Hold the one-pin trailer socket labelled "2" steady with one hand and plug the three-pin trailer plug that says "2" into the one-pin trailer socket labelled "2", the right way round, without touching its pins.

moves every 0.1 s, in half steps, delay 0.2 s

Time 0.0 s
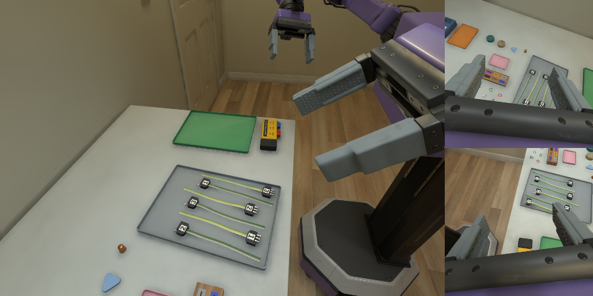C543 R542569411492559420402480494094e605547514 L518541297415552502503501600094e606577261

hold
R500504500 L500504500
R500514500e500514500 L500512500e500514500
R500528500e500528500 L500528500e500528500
R500544500e500544500 L500542500e500544500
R500554500e500552500 L500556500e502554500
R500564500e500558502 L500564500e504562499
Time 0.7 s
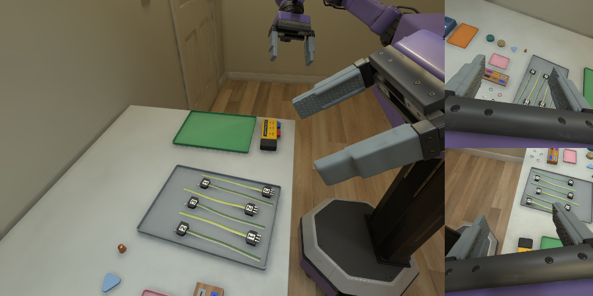C543 R542571411492559420402480494094e605549514 L518543297415552502503501600094e606579261

R500562500e500558502 L500562500e502560500
R500556500e500554500 L500554500e500556500
R500554500e500554500 L500554500e500554500
R500554500e500554500 L500554500e500554500
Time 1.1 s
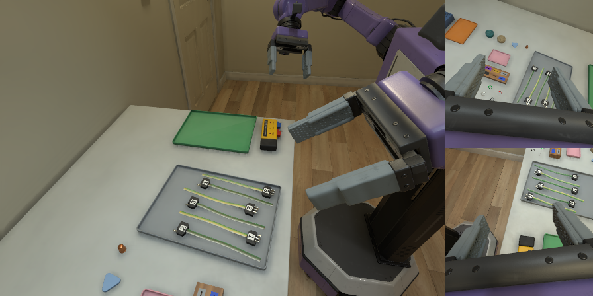C543 R542583411492559420402480494094e605561514 L518555297415552502503501600094e607591261

R500552500e500554500 L500554500e500554500
R500552500e500554500 L500552500e500552500
R500552500e500554500 L500552500e500554500
R500552500e500554500 L500552502e500552500
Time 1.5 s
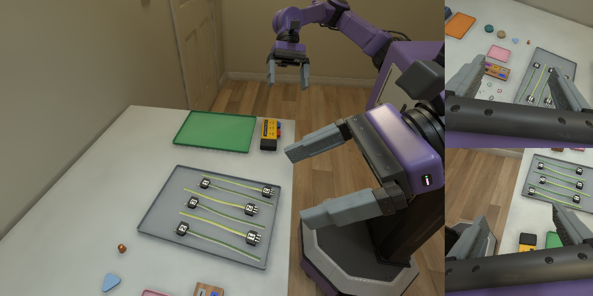C543 R542592411492559420402480494094e605571514 L518564297415552502503501600094e607601261

R500552500e500552500 L500552502e500552500
R500550500e500550500 L500550500e500550500
R500544500e502548500 L502544500e498546500
R500532502e502540500 L502532500e496536499
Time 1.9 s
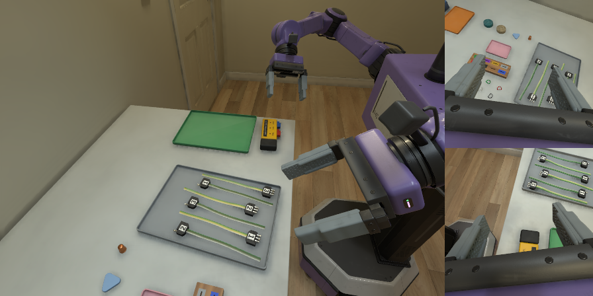C543 R542600411492559420402480494094e605578514 L518572297415552502503501600094e607607261

hold
hold
R502500500
hold
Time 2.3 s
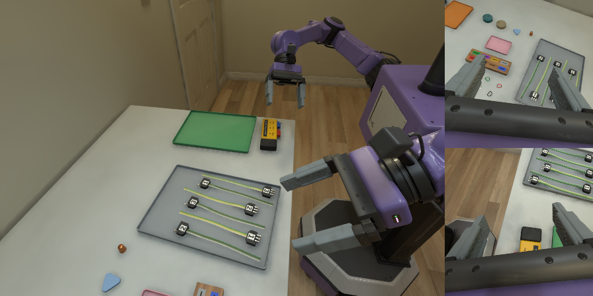C543 R542606411492559420402480494094e605585514 L518578297415552502503501600094e606614261

hold
hold
L485508519497504496460
L470520541493508493460
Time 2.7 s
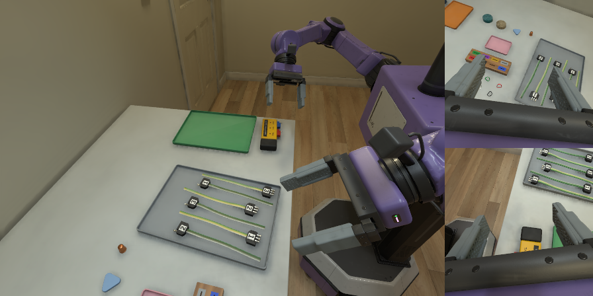C543 R542606411492559420402480494094e605585514 L518578297415552502503501600094e606614261

L454544566490514489460
L451566581490516488500
L456584586492518487500
L464592585494518487500
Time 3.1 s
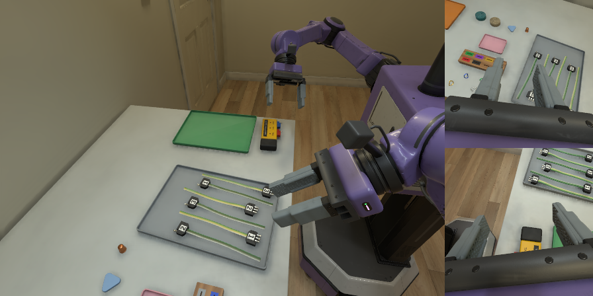C543 R542606411492559420402480494094e605585514 L512585307418557505510506599046e603609261

L473600584496520487500
L479604583497520484500
L489608581497520484500
L497610580499518484500
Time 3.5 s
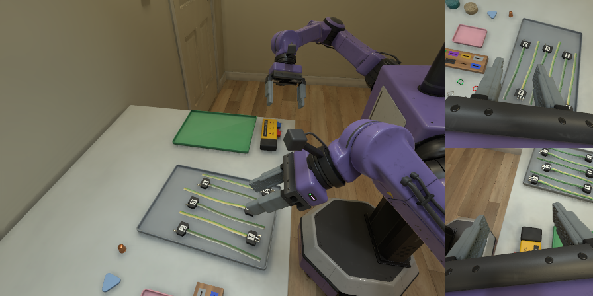C543 R542606411492559420402480494094e605585514 L506601321424564511521508597046e600605262

L505612576501518484500
L510610573503518483500
L515602564503516483500
L519588554504514485500
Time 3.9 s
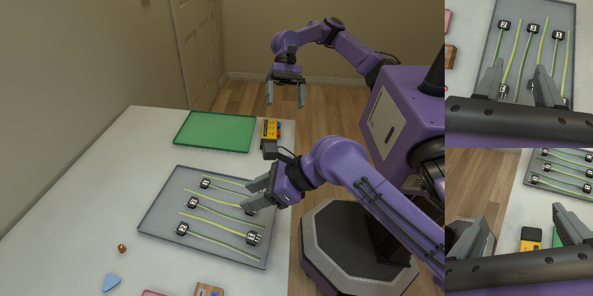C543 R542606411492559420402480494094e605585514 L506620334433571519532505595046e596603263

L519570539504510487500
L515552528505508491500
L509530517
L503514508502502498500
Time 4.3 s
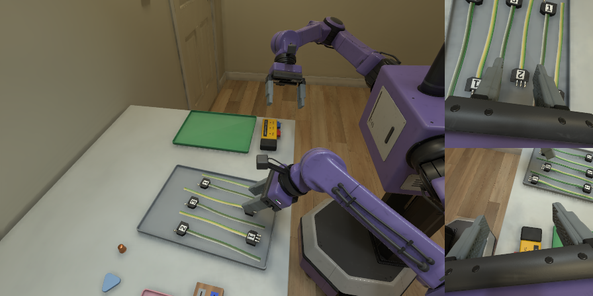C543 R542606411492559420402480494094e605585514 L508633342439576524538501592046e594602264

hold
L500500500
hold
L500502500
L492516503
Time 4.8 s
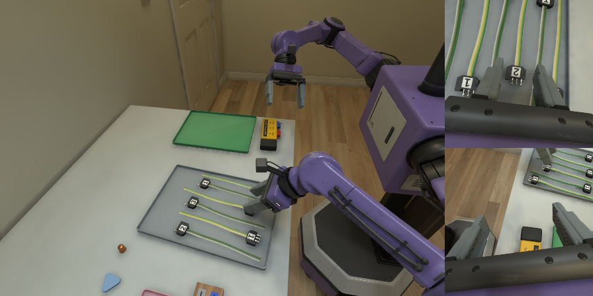C543 R542606411492559420402480494094e605585514 L509636343441577526539500592046e594602264

L487532504
L485540505
L490538502
L496530501500502500500
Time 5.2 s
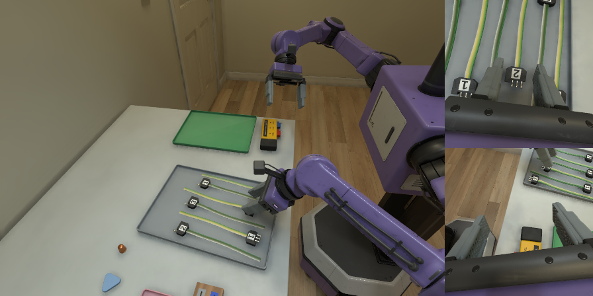C543 R542606411492559420402480494094e605585514 L507640344441577525539500592046e592601265

L500522500
L500512500
hold
hold
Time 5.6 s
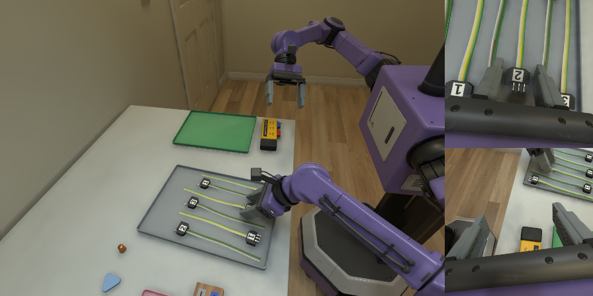C543 R542606411492559420402480494094e605585514 L507644344441577526540500592046e592601265

hold
L500500500500500500460
L500500500500500500460
L500500500500500500460
L500500500500500500490
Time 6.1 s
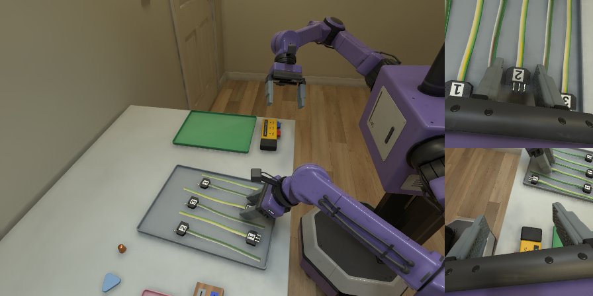C543 R542606411492559420402480494094e605585514 L507644344441577526540500592034e592602265

L500496500500500500490
L500472502500500500490
L501442504
L504408512500498500500
L508386521500496500500
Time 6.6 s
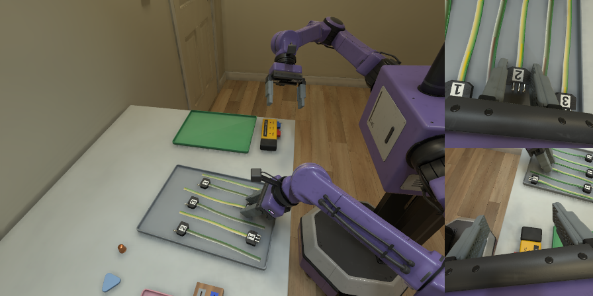C543 R542606411492559420402480494094e605585514 L507644344441577526540500592034e592601265

L512378536500494500500
L517382552500492500500
L524398573500490500500
L530418592500490500500
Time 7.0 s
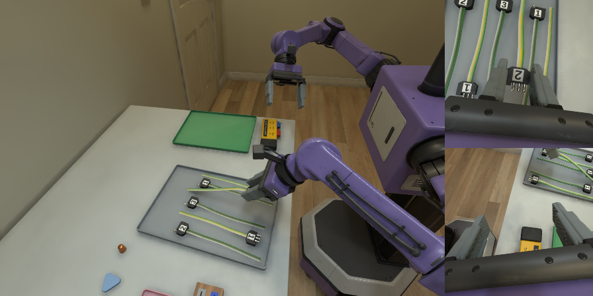C543 R542606411492559420402480494094e605585514 L508623348441577525538500593034e588592268

L534454608500490500500
L535492614500490500500
L537538609500492500500
L533572598500492500500
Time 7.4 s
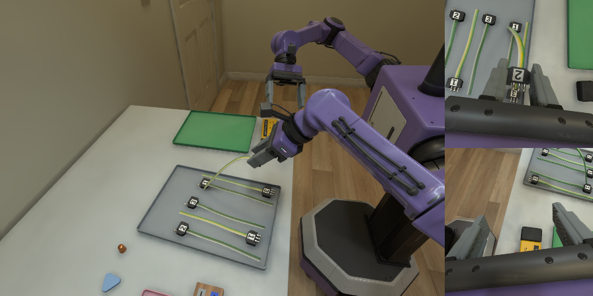C543 R542606411492559420402480494094e605585514 L513610364439577520532500595034e580576279

L525598577500492500500
L520612560502494502500
L514614538502496502500
L510608525
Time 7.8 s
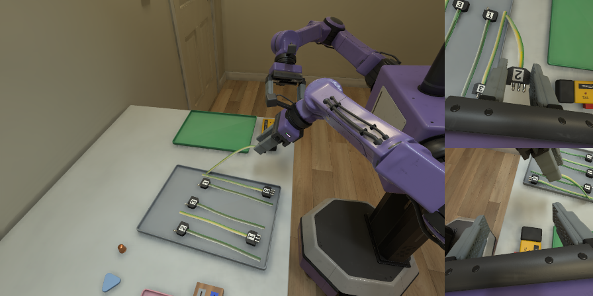C543 R542606411492559420402480494094e605585514 L519622381438577516526501597034e570571291

L506588511
L503570506
L502546502
L500530500
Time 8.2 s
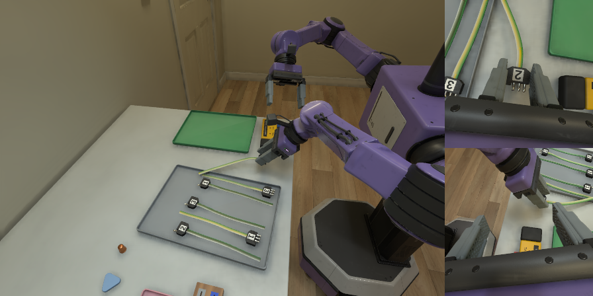C543 R542606411492559420402480494094e605585514 L520640385437576516525500597034e564574296

L500516500
hold
hold
hold
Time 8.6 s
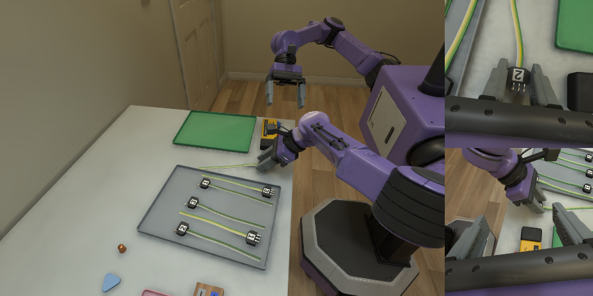C543 R542606411492559420402480494094e605585514 L520645385437576516525500597034e562576297

R500500500500500500460 L500500500500500500511
R500500500500500500460
R500500500500500500460
R500500500500500500487
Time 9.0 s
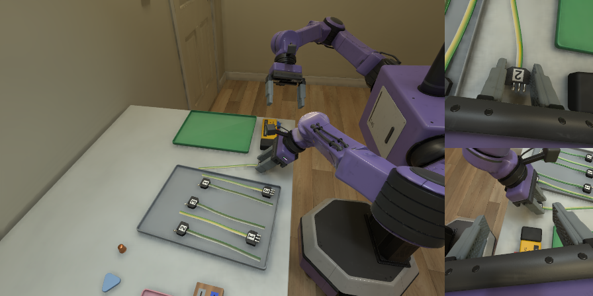C543 R542606411492559420402480494073e605585514 L520645385437576516525500597045e562576297

hold
hold
L500494500
R493500497505504493500 L497474496
R487500496510510484500 L490450489
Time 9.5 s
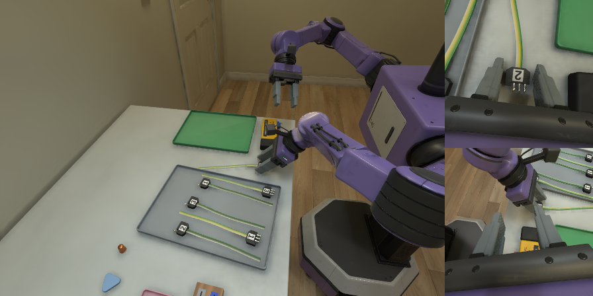C543 R542606411492559420402480494045e605585514 L520645385437576516525500597045e562576297

R478502491516516475500 L473428472
R476504490519520470500 L454420453500502502500
R474508488521522468500 L437424436501506504500
R471510487523526468500 L427436425503508504500
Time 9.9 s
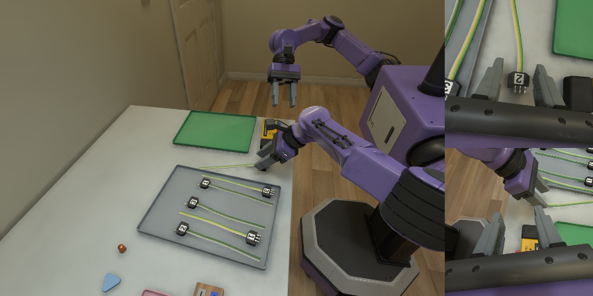C543 R540607410494565424401490499045e601580509 L518637383437576516525500597045e567575292

R471512487523528468500 L421452418503508504500
R473514486523528470500 L417464417503506506500
R474516488522530472500 L414474413501506506500
R474518488522530474500 L414482413501506506500
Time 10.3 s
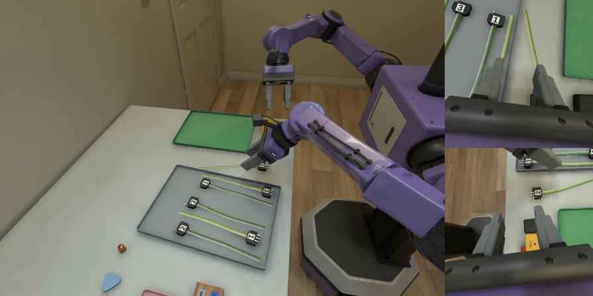C543 R535608408497575434401509515045e596574501 L505626370437575520530499596045e574580281

R473518486522532474500 L414490413501508506500
R475520484522534476500 L414496413501508506500
R477522484523536478500 L414504411501506508500
R477522484521536480500 L414510411501506508500
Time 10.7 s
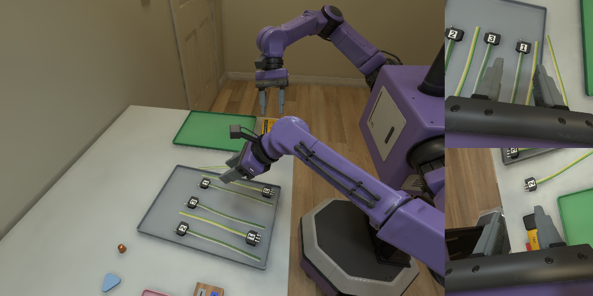C543 R530611406499584445409522534045e591568492 L490623355435572524534499594045e578586275

R479524485521536480500 L417522415503506508500
R481524483521538480500 L419530418503506506500
R483526483521538482500 L431542428501504504500
R483528481519540483500 L446548442501504504500
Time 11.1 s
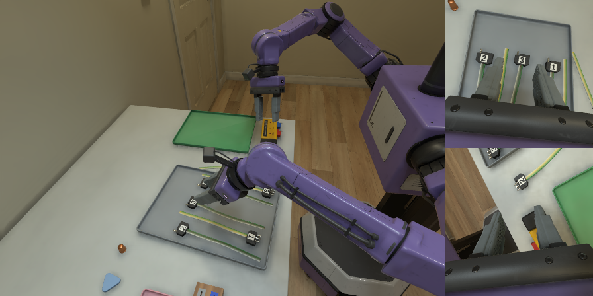C543 R527615403500589455420527553045e589566485 L477624341434570527537500593045e579589274

R485528480518540485500 L466550465
R485528480518540487500 L481544481
R487528480518540489500 L493528493
R488530480518540489500e490492439 L498512498
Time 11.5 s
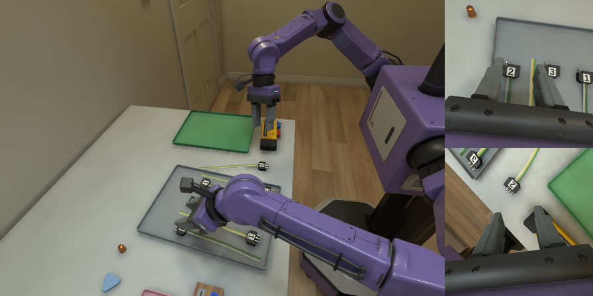C543 R523620399501595468441527576045e585563472 L466634330433568529540500592045e577593274

R490532479518542489500
R492532477517542491500 L500500502
R492532477517542493500
R494532477517542493500
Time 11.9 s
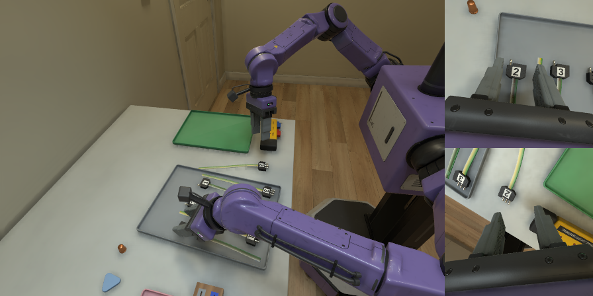C543 R521626396501598478463521591045e583562462 L465636329433568529540500592045e576594274

R496532476517542493500
R498532474515542495500
R500534474513542496500
R502534475514542498500
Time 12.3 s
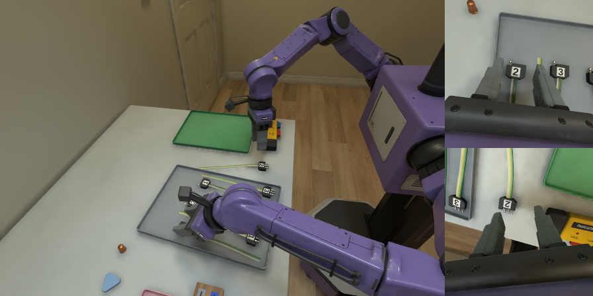C543 R520631392501599487485513598045e582563454 L465636330433568529540500592045e576594274

R502530477512540498500
R503526479512534498500
R501520484508526499500
R502516488506518499500
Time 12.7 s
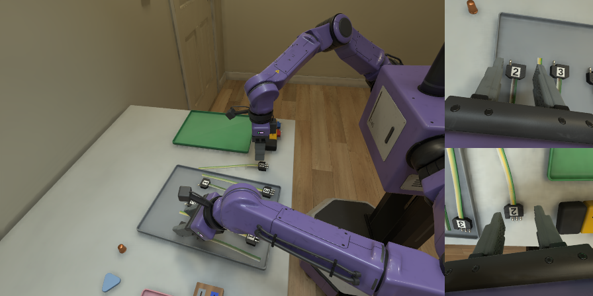C543 R520637387501600496514504599045e581566444 L465636330433568529540500592045e576594274

R501508496504510499500
hold
R500500500
R500500500500500502500
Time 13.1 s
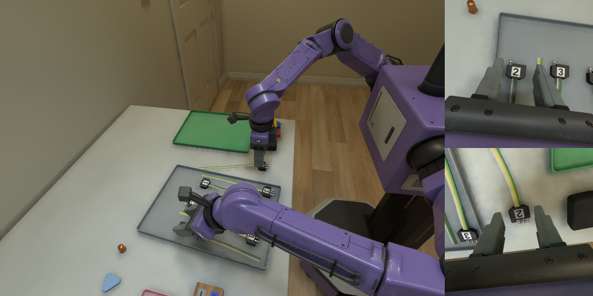C543 R521640385502600499524500597045e580567441 L465636330433568529540500592045e576594274

hold
hold
hold
R502516498500498500500 L490514502
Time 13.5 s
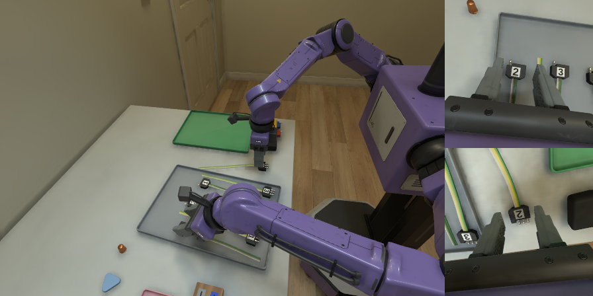C543 R521640385501600500525500597045e580567441 L465636330433568529540500592045e576594274

R501530496500494500500 L483528505
R501540496 L481538505e482494515
R498536498500494500500 L487538504e488490512
R500528500 L494528501e495490507
R500518502 L500520500
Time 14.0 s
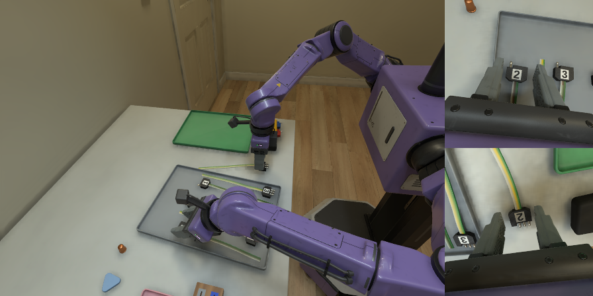C543 R521644385501600500522500598045e579569441 L463641330433568529540500592045e574593276

R500510500
hold
hold
hold
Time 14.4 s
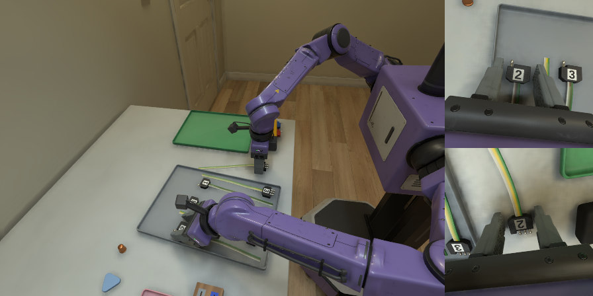C543 R521648385501600500521500598045e578570441 L462644330433568529540500592045e573593277

R500500500500500500460 L500500500500500500460
R500500500500500500460 L500500500500500500460
R500500500500500500460 L500500500500500500490
R502500500500500500490 L500500500500500500490
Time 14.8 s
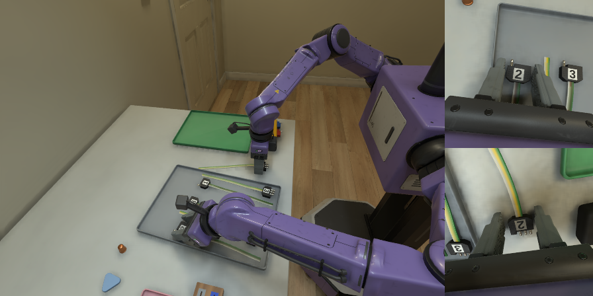C543 R520648385501600500521500598035e578571441 L462644330433568529540500592034e573593277

R500486500500502500490e506492497 L500486502500500500490
R500462500498502500490e512482498 L502462502
R498436502494510501500 L507430505496502501500
R498424502486520502500 L516404510492506501500
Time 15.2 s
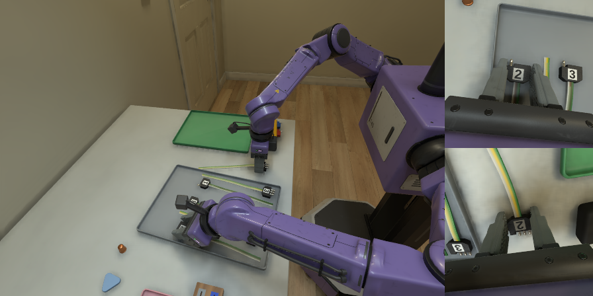C543 R520646384501600500522500598034e579569440 L462642330433568529540500592034e573592277

R496422503480530503500 L527390518486514500500
R494426501476536504500 L538386524482520499500
R490426502476538504500 L550394532478524500500
R490428500476538502500 L560402541476524500500
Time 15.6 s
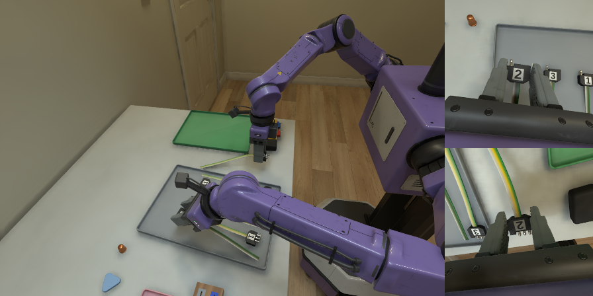C543 R520634385499600492533508594034e581565444 L465627332434569529544505590034e575589276

R486428502476536500500 L571412547474526500500
R484430501474536500500 L578420554474526500500
R478430502473536498500 L587432559476528500500
R472432501473536498500e510488521 L590442564476528500500e519460507
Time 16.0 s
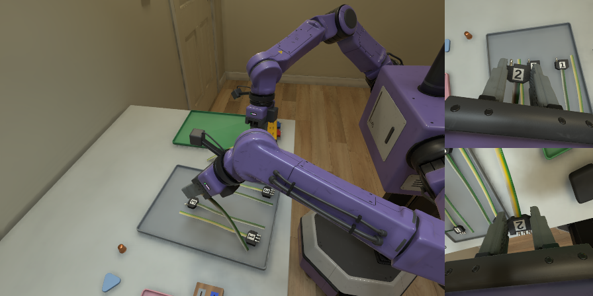C543 R518620385494597476555523580034e585560452 L478609340438574528558519579034e579582276

R465436500473534496500 L594452567475528498500
R459442499473534494500 L595460571475528498500
R457452495475532494500 L598468575477528498500
R455464487477530494500 L596478579478528500500
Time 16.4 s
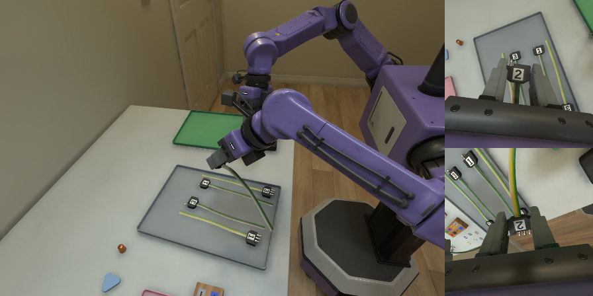C543 R512609385489592463571533562034e585559455 L493599351442577527570530565034e582575278

R466474477483522497500 L588486579480526499500
R485482468489512498500 L575494575484522499500
R499488472 L554500566489514498500
R503494481 L532506556496508499500
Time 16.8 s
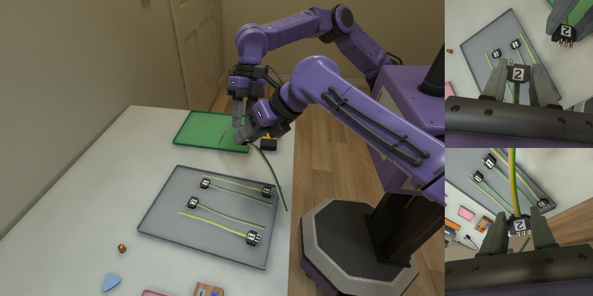C543 R506603382486588454580537547034e583561453 L509596364446581525579537549034e583569281

L513508538
L504506522
R500500500
hold
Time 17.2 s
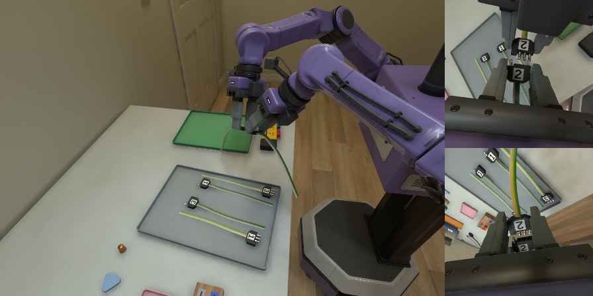C543 R506603379486588454581537546034e583562452 L513597372448581525581538546034e581566285

hold
hold
hold
hold
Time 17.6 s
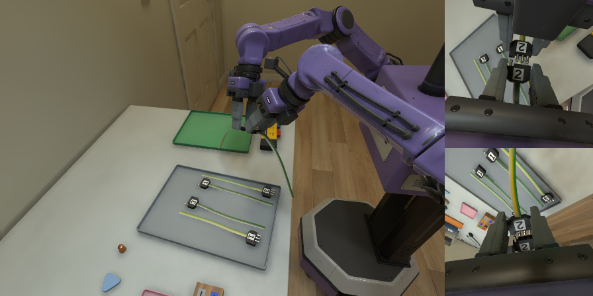C543 R506603379486588454581537546034e583562452 L513597372448581526581537546034e581566285

hold
hold
hold
hold
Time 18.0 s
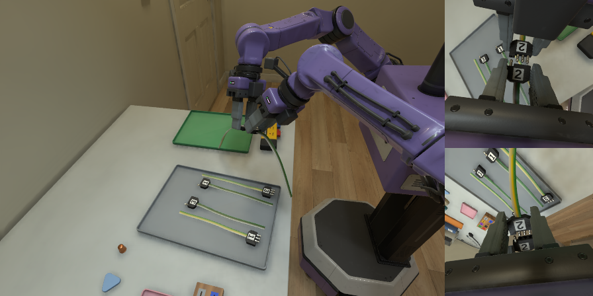C543 R506603379486588454581537546034e583562452 L513597372448581525581537546034e581566285

hold
hold
hold
hold
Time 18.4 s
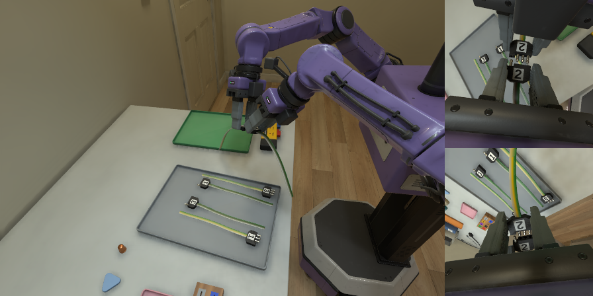C543 R506603379486588454581537546034e583562452 L513597372448581525581537546034e581566285

hold
R500498500500500502500
R502496500501500504500
R504494497
R505496495
R505498493
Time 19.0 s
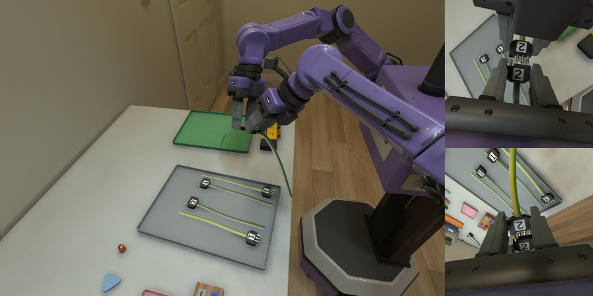C543 R506602379485588454580538546034e584561452 L513597372448581525581537546034e581566285

R505498493 L498500500
R505498493 L498500502
R507496493 L497500505
R509496490498500498500 L495502507502500502500
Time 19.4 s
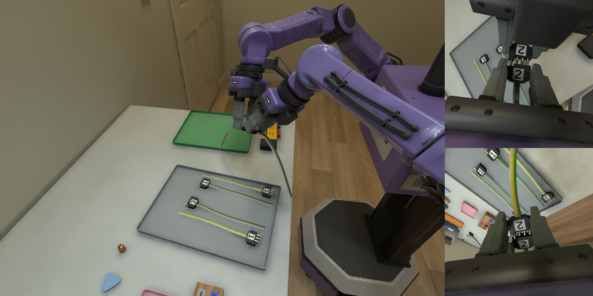C543 R507602378484588454580538546034e584561452 L513597372448581526581537546034e581566285

R509496490 L493502507
R510496488495498497500 L493504509505502503500
R512496486 L493504509
R513496484 L493504509
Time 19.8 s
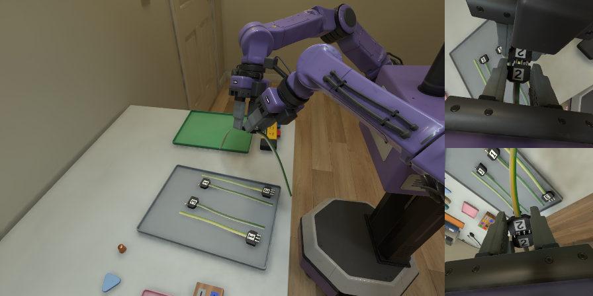C543 R507602378484588455580538546034e584560451 L513597372448581526581537546034e581566285

R517494479 L491504510
R520492474
R522492472
R523492470493496495500 L490506512505502503500
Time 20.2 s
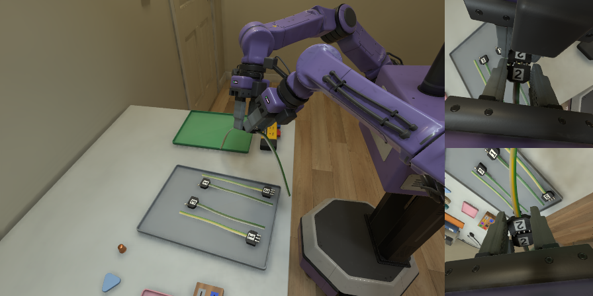C543 R507601378484588455580538546034e584560451 L512597373448581526581537546034e581566286

R523492470 L488508516
hold
hold
hold
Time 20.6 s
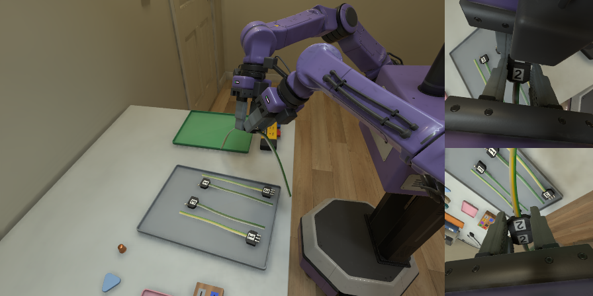C543 R508601376484588455580538546034e585560451 L512597372448581525581537546034e581566286

R520494474
hold
R516496477 L490506512
R513496484495496497500 L493506509
R510498488 L497504505502502502500
R507500493498498498500 L500502502
R504500497 L502502500500500500500
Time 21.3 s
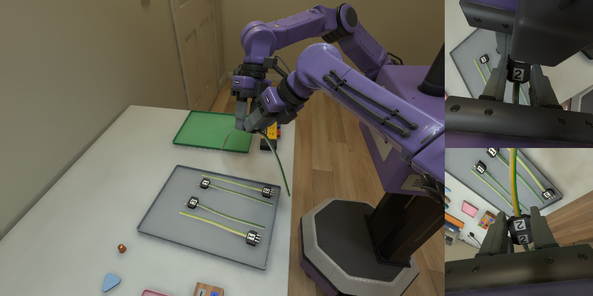C543 R508601376484588455580538546034e585560450 L513597372448581525580537546034e581566285

R499502504500498500500 L502500498
R497502505 L503500495498500500500
hold
hold
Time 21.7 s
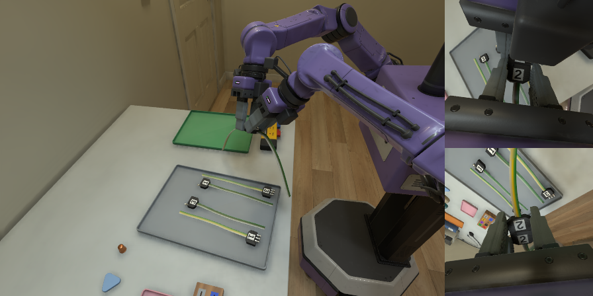C543 R509601376484588455580538546034e585560451 L513597372448582525580537546034e581566285

R497500507502500502500
hold
hold
R497500507502500502516
hold
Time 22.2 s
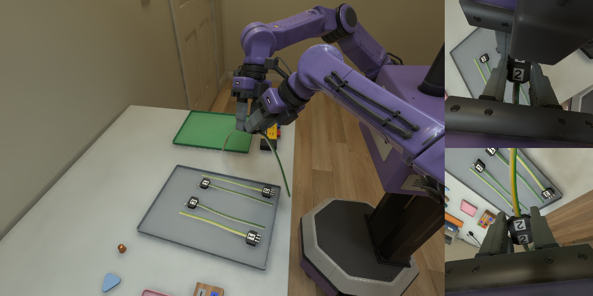C543 R509601376484588454580538546034e585560451 L513597372447581525580538546034e581566285

hold
L500498500
R500492510
R501480530
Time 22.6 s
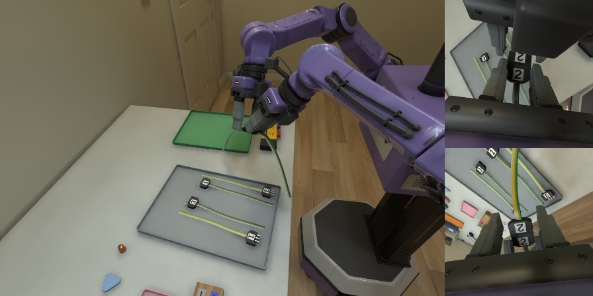C543 R508601377484588455580538546050e585560451 L513597371448582525580538546034e581566285

R510468557
R524462581
R529466576
R521478551e525478538
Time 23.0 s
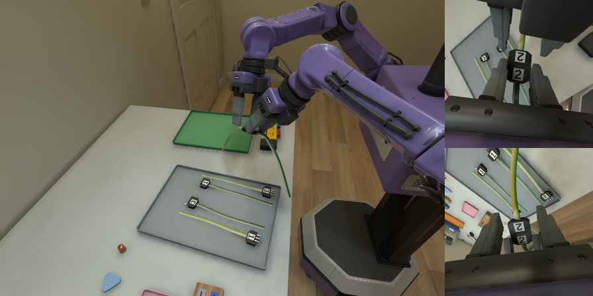C543 R509598382484588455580538546050e587557457 L513597371448582525580538546034e581566285

Re512490510
hold
hold
hold
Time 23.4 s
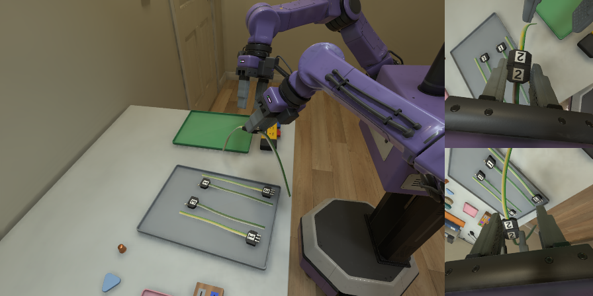C543 R512594391484588455580539546050e590554462 L513597372448582524580538546034e581566285

hold
hold
R513496520 L481500483504494499500
R529490540 L458498466510488498500
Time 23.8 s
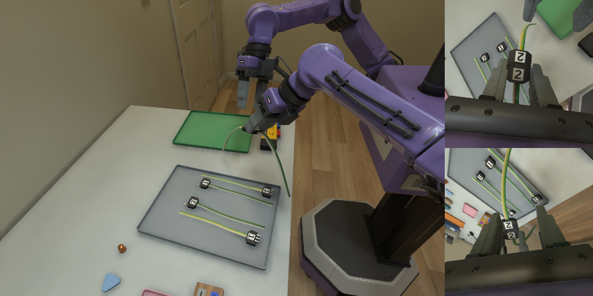C543 R512594391484588455580538546050e590554462 L513597372448582524580538546034e581566285

R544486559 L432498446516480499500e501520482
R551488562 L418496435518476501500
R545492553 L408500424520474501500
R537496540 L404504421520474501500
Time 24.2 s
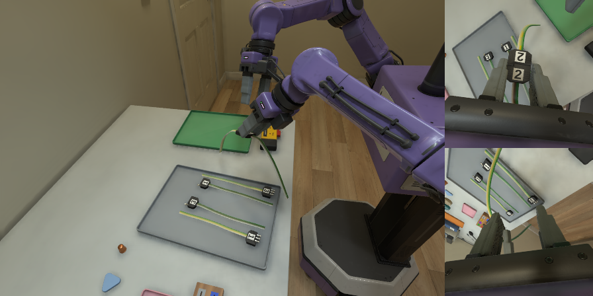C543 R517593398483588455580539546050e596551471 L506597366447581526577534554034e581569283

R522500523 L404512421522474498500
L404520423522472500500
L407532426522472500500
L411542428522474500500
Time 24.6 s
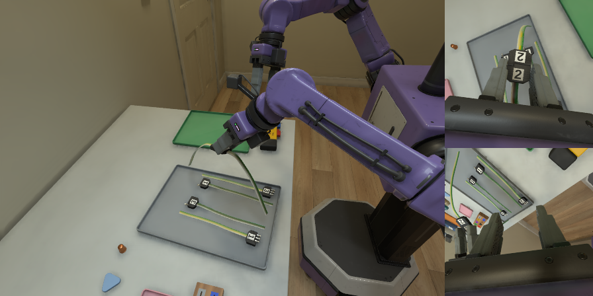C543 R523592404483588455580539546050e601550476 L491597354443578527569527567034e580573281

L418558435522474500500
L427572439524474500500
L437588450524474500500
L448598458524476500500
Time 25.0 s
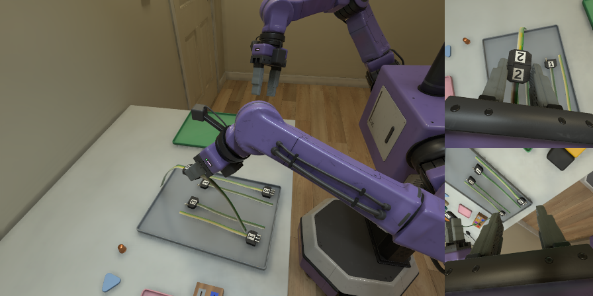C543 R523592404484588455580538546050e601550477 L474606340439574528555514582034e576580279

L460608468520480499500
L470612477516484499500e493536493
L479608485e491530497
L488598490e492524499
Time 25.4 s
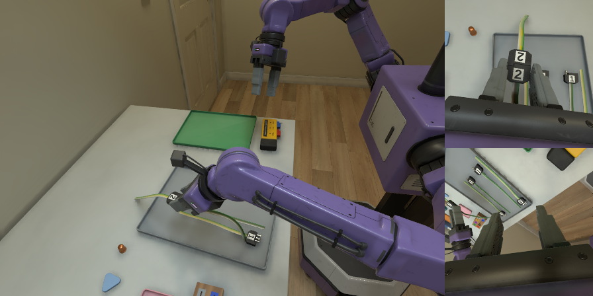C543 R523592404484588455580538546050e601550477 L464623332436571529544502590034e574588278

L495580497
L500562498
L500542500
L500526500
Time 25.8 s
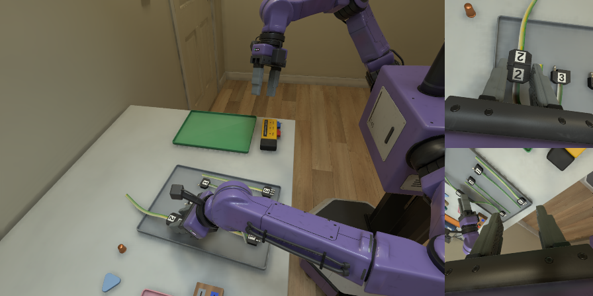C543 R523592404484588455580538546050e601550476 L462638330435570529541500591034e573591278

L500512502
hold
hold
hold
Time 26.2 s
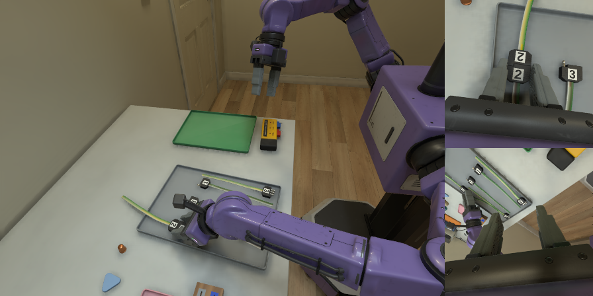C543 R523592404484588455580538546050e601550476 L462644330435570529541500591034e572593278

L500502500500500500511
hold
hold
hold
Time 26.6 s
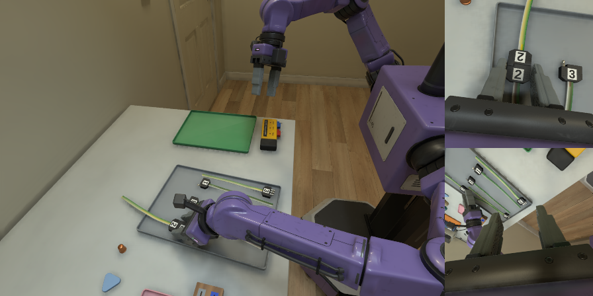C543 R523592404484588455580538546050e601550476 L462644331435570529541500591045e572593278

L500498500
L502482500
L506460499
L516428499
L530408499
L542398499
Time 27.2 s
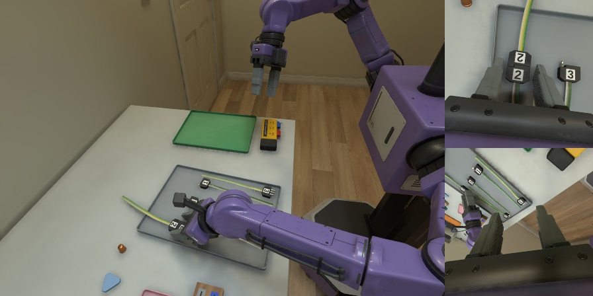C543 R523592404484588455580538546050e601550476 L463641330435570529541500591045e574592277

L550402498
L550416498
L544434499
L528460499
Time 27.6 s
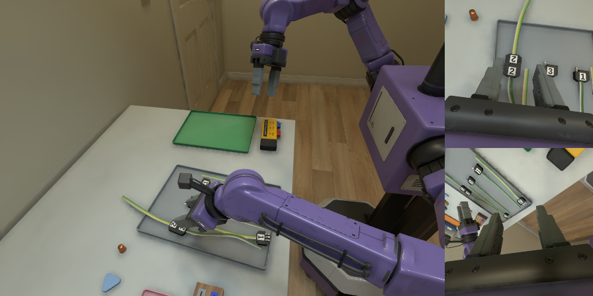C543 R523592404484588455580538546050e601550476 L469626330435570529541500591045e578590274

L514482500
hold
hold
hold
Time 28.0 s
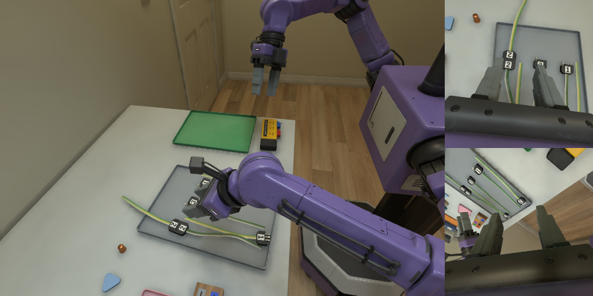C543 R523592404484588455580538546050e601550476 L475617330435570529541500591045e582589272

hold
hold
hold
hold
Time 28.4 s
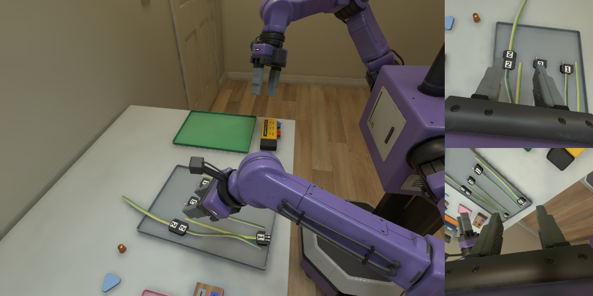C543 R523592404484588455580538546050e601550476 L475617330435570529541500591045e582589272

hold
hold
hold
hold
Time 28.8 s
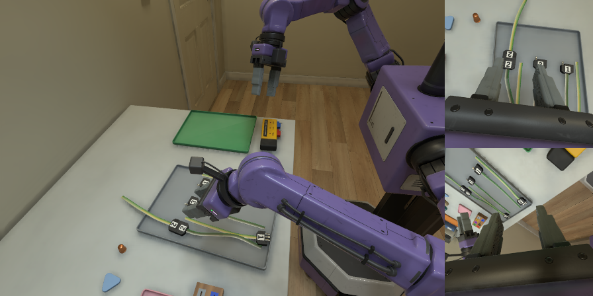C543 R523592404484588455580538546050e601550476 L475617330435570529541500591045e582589272

done
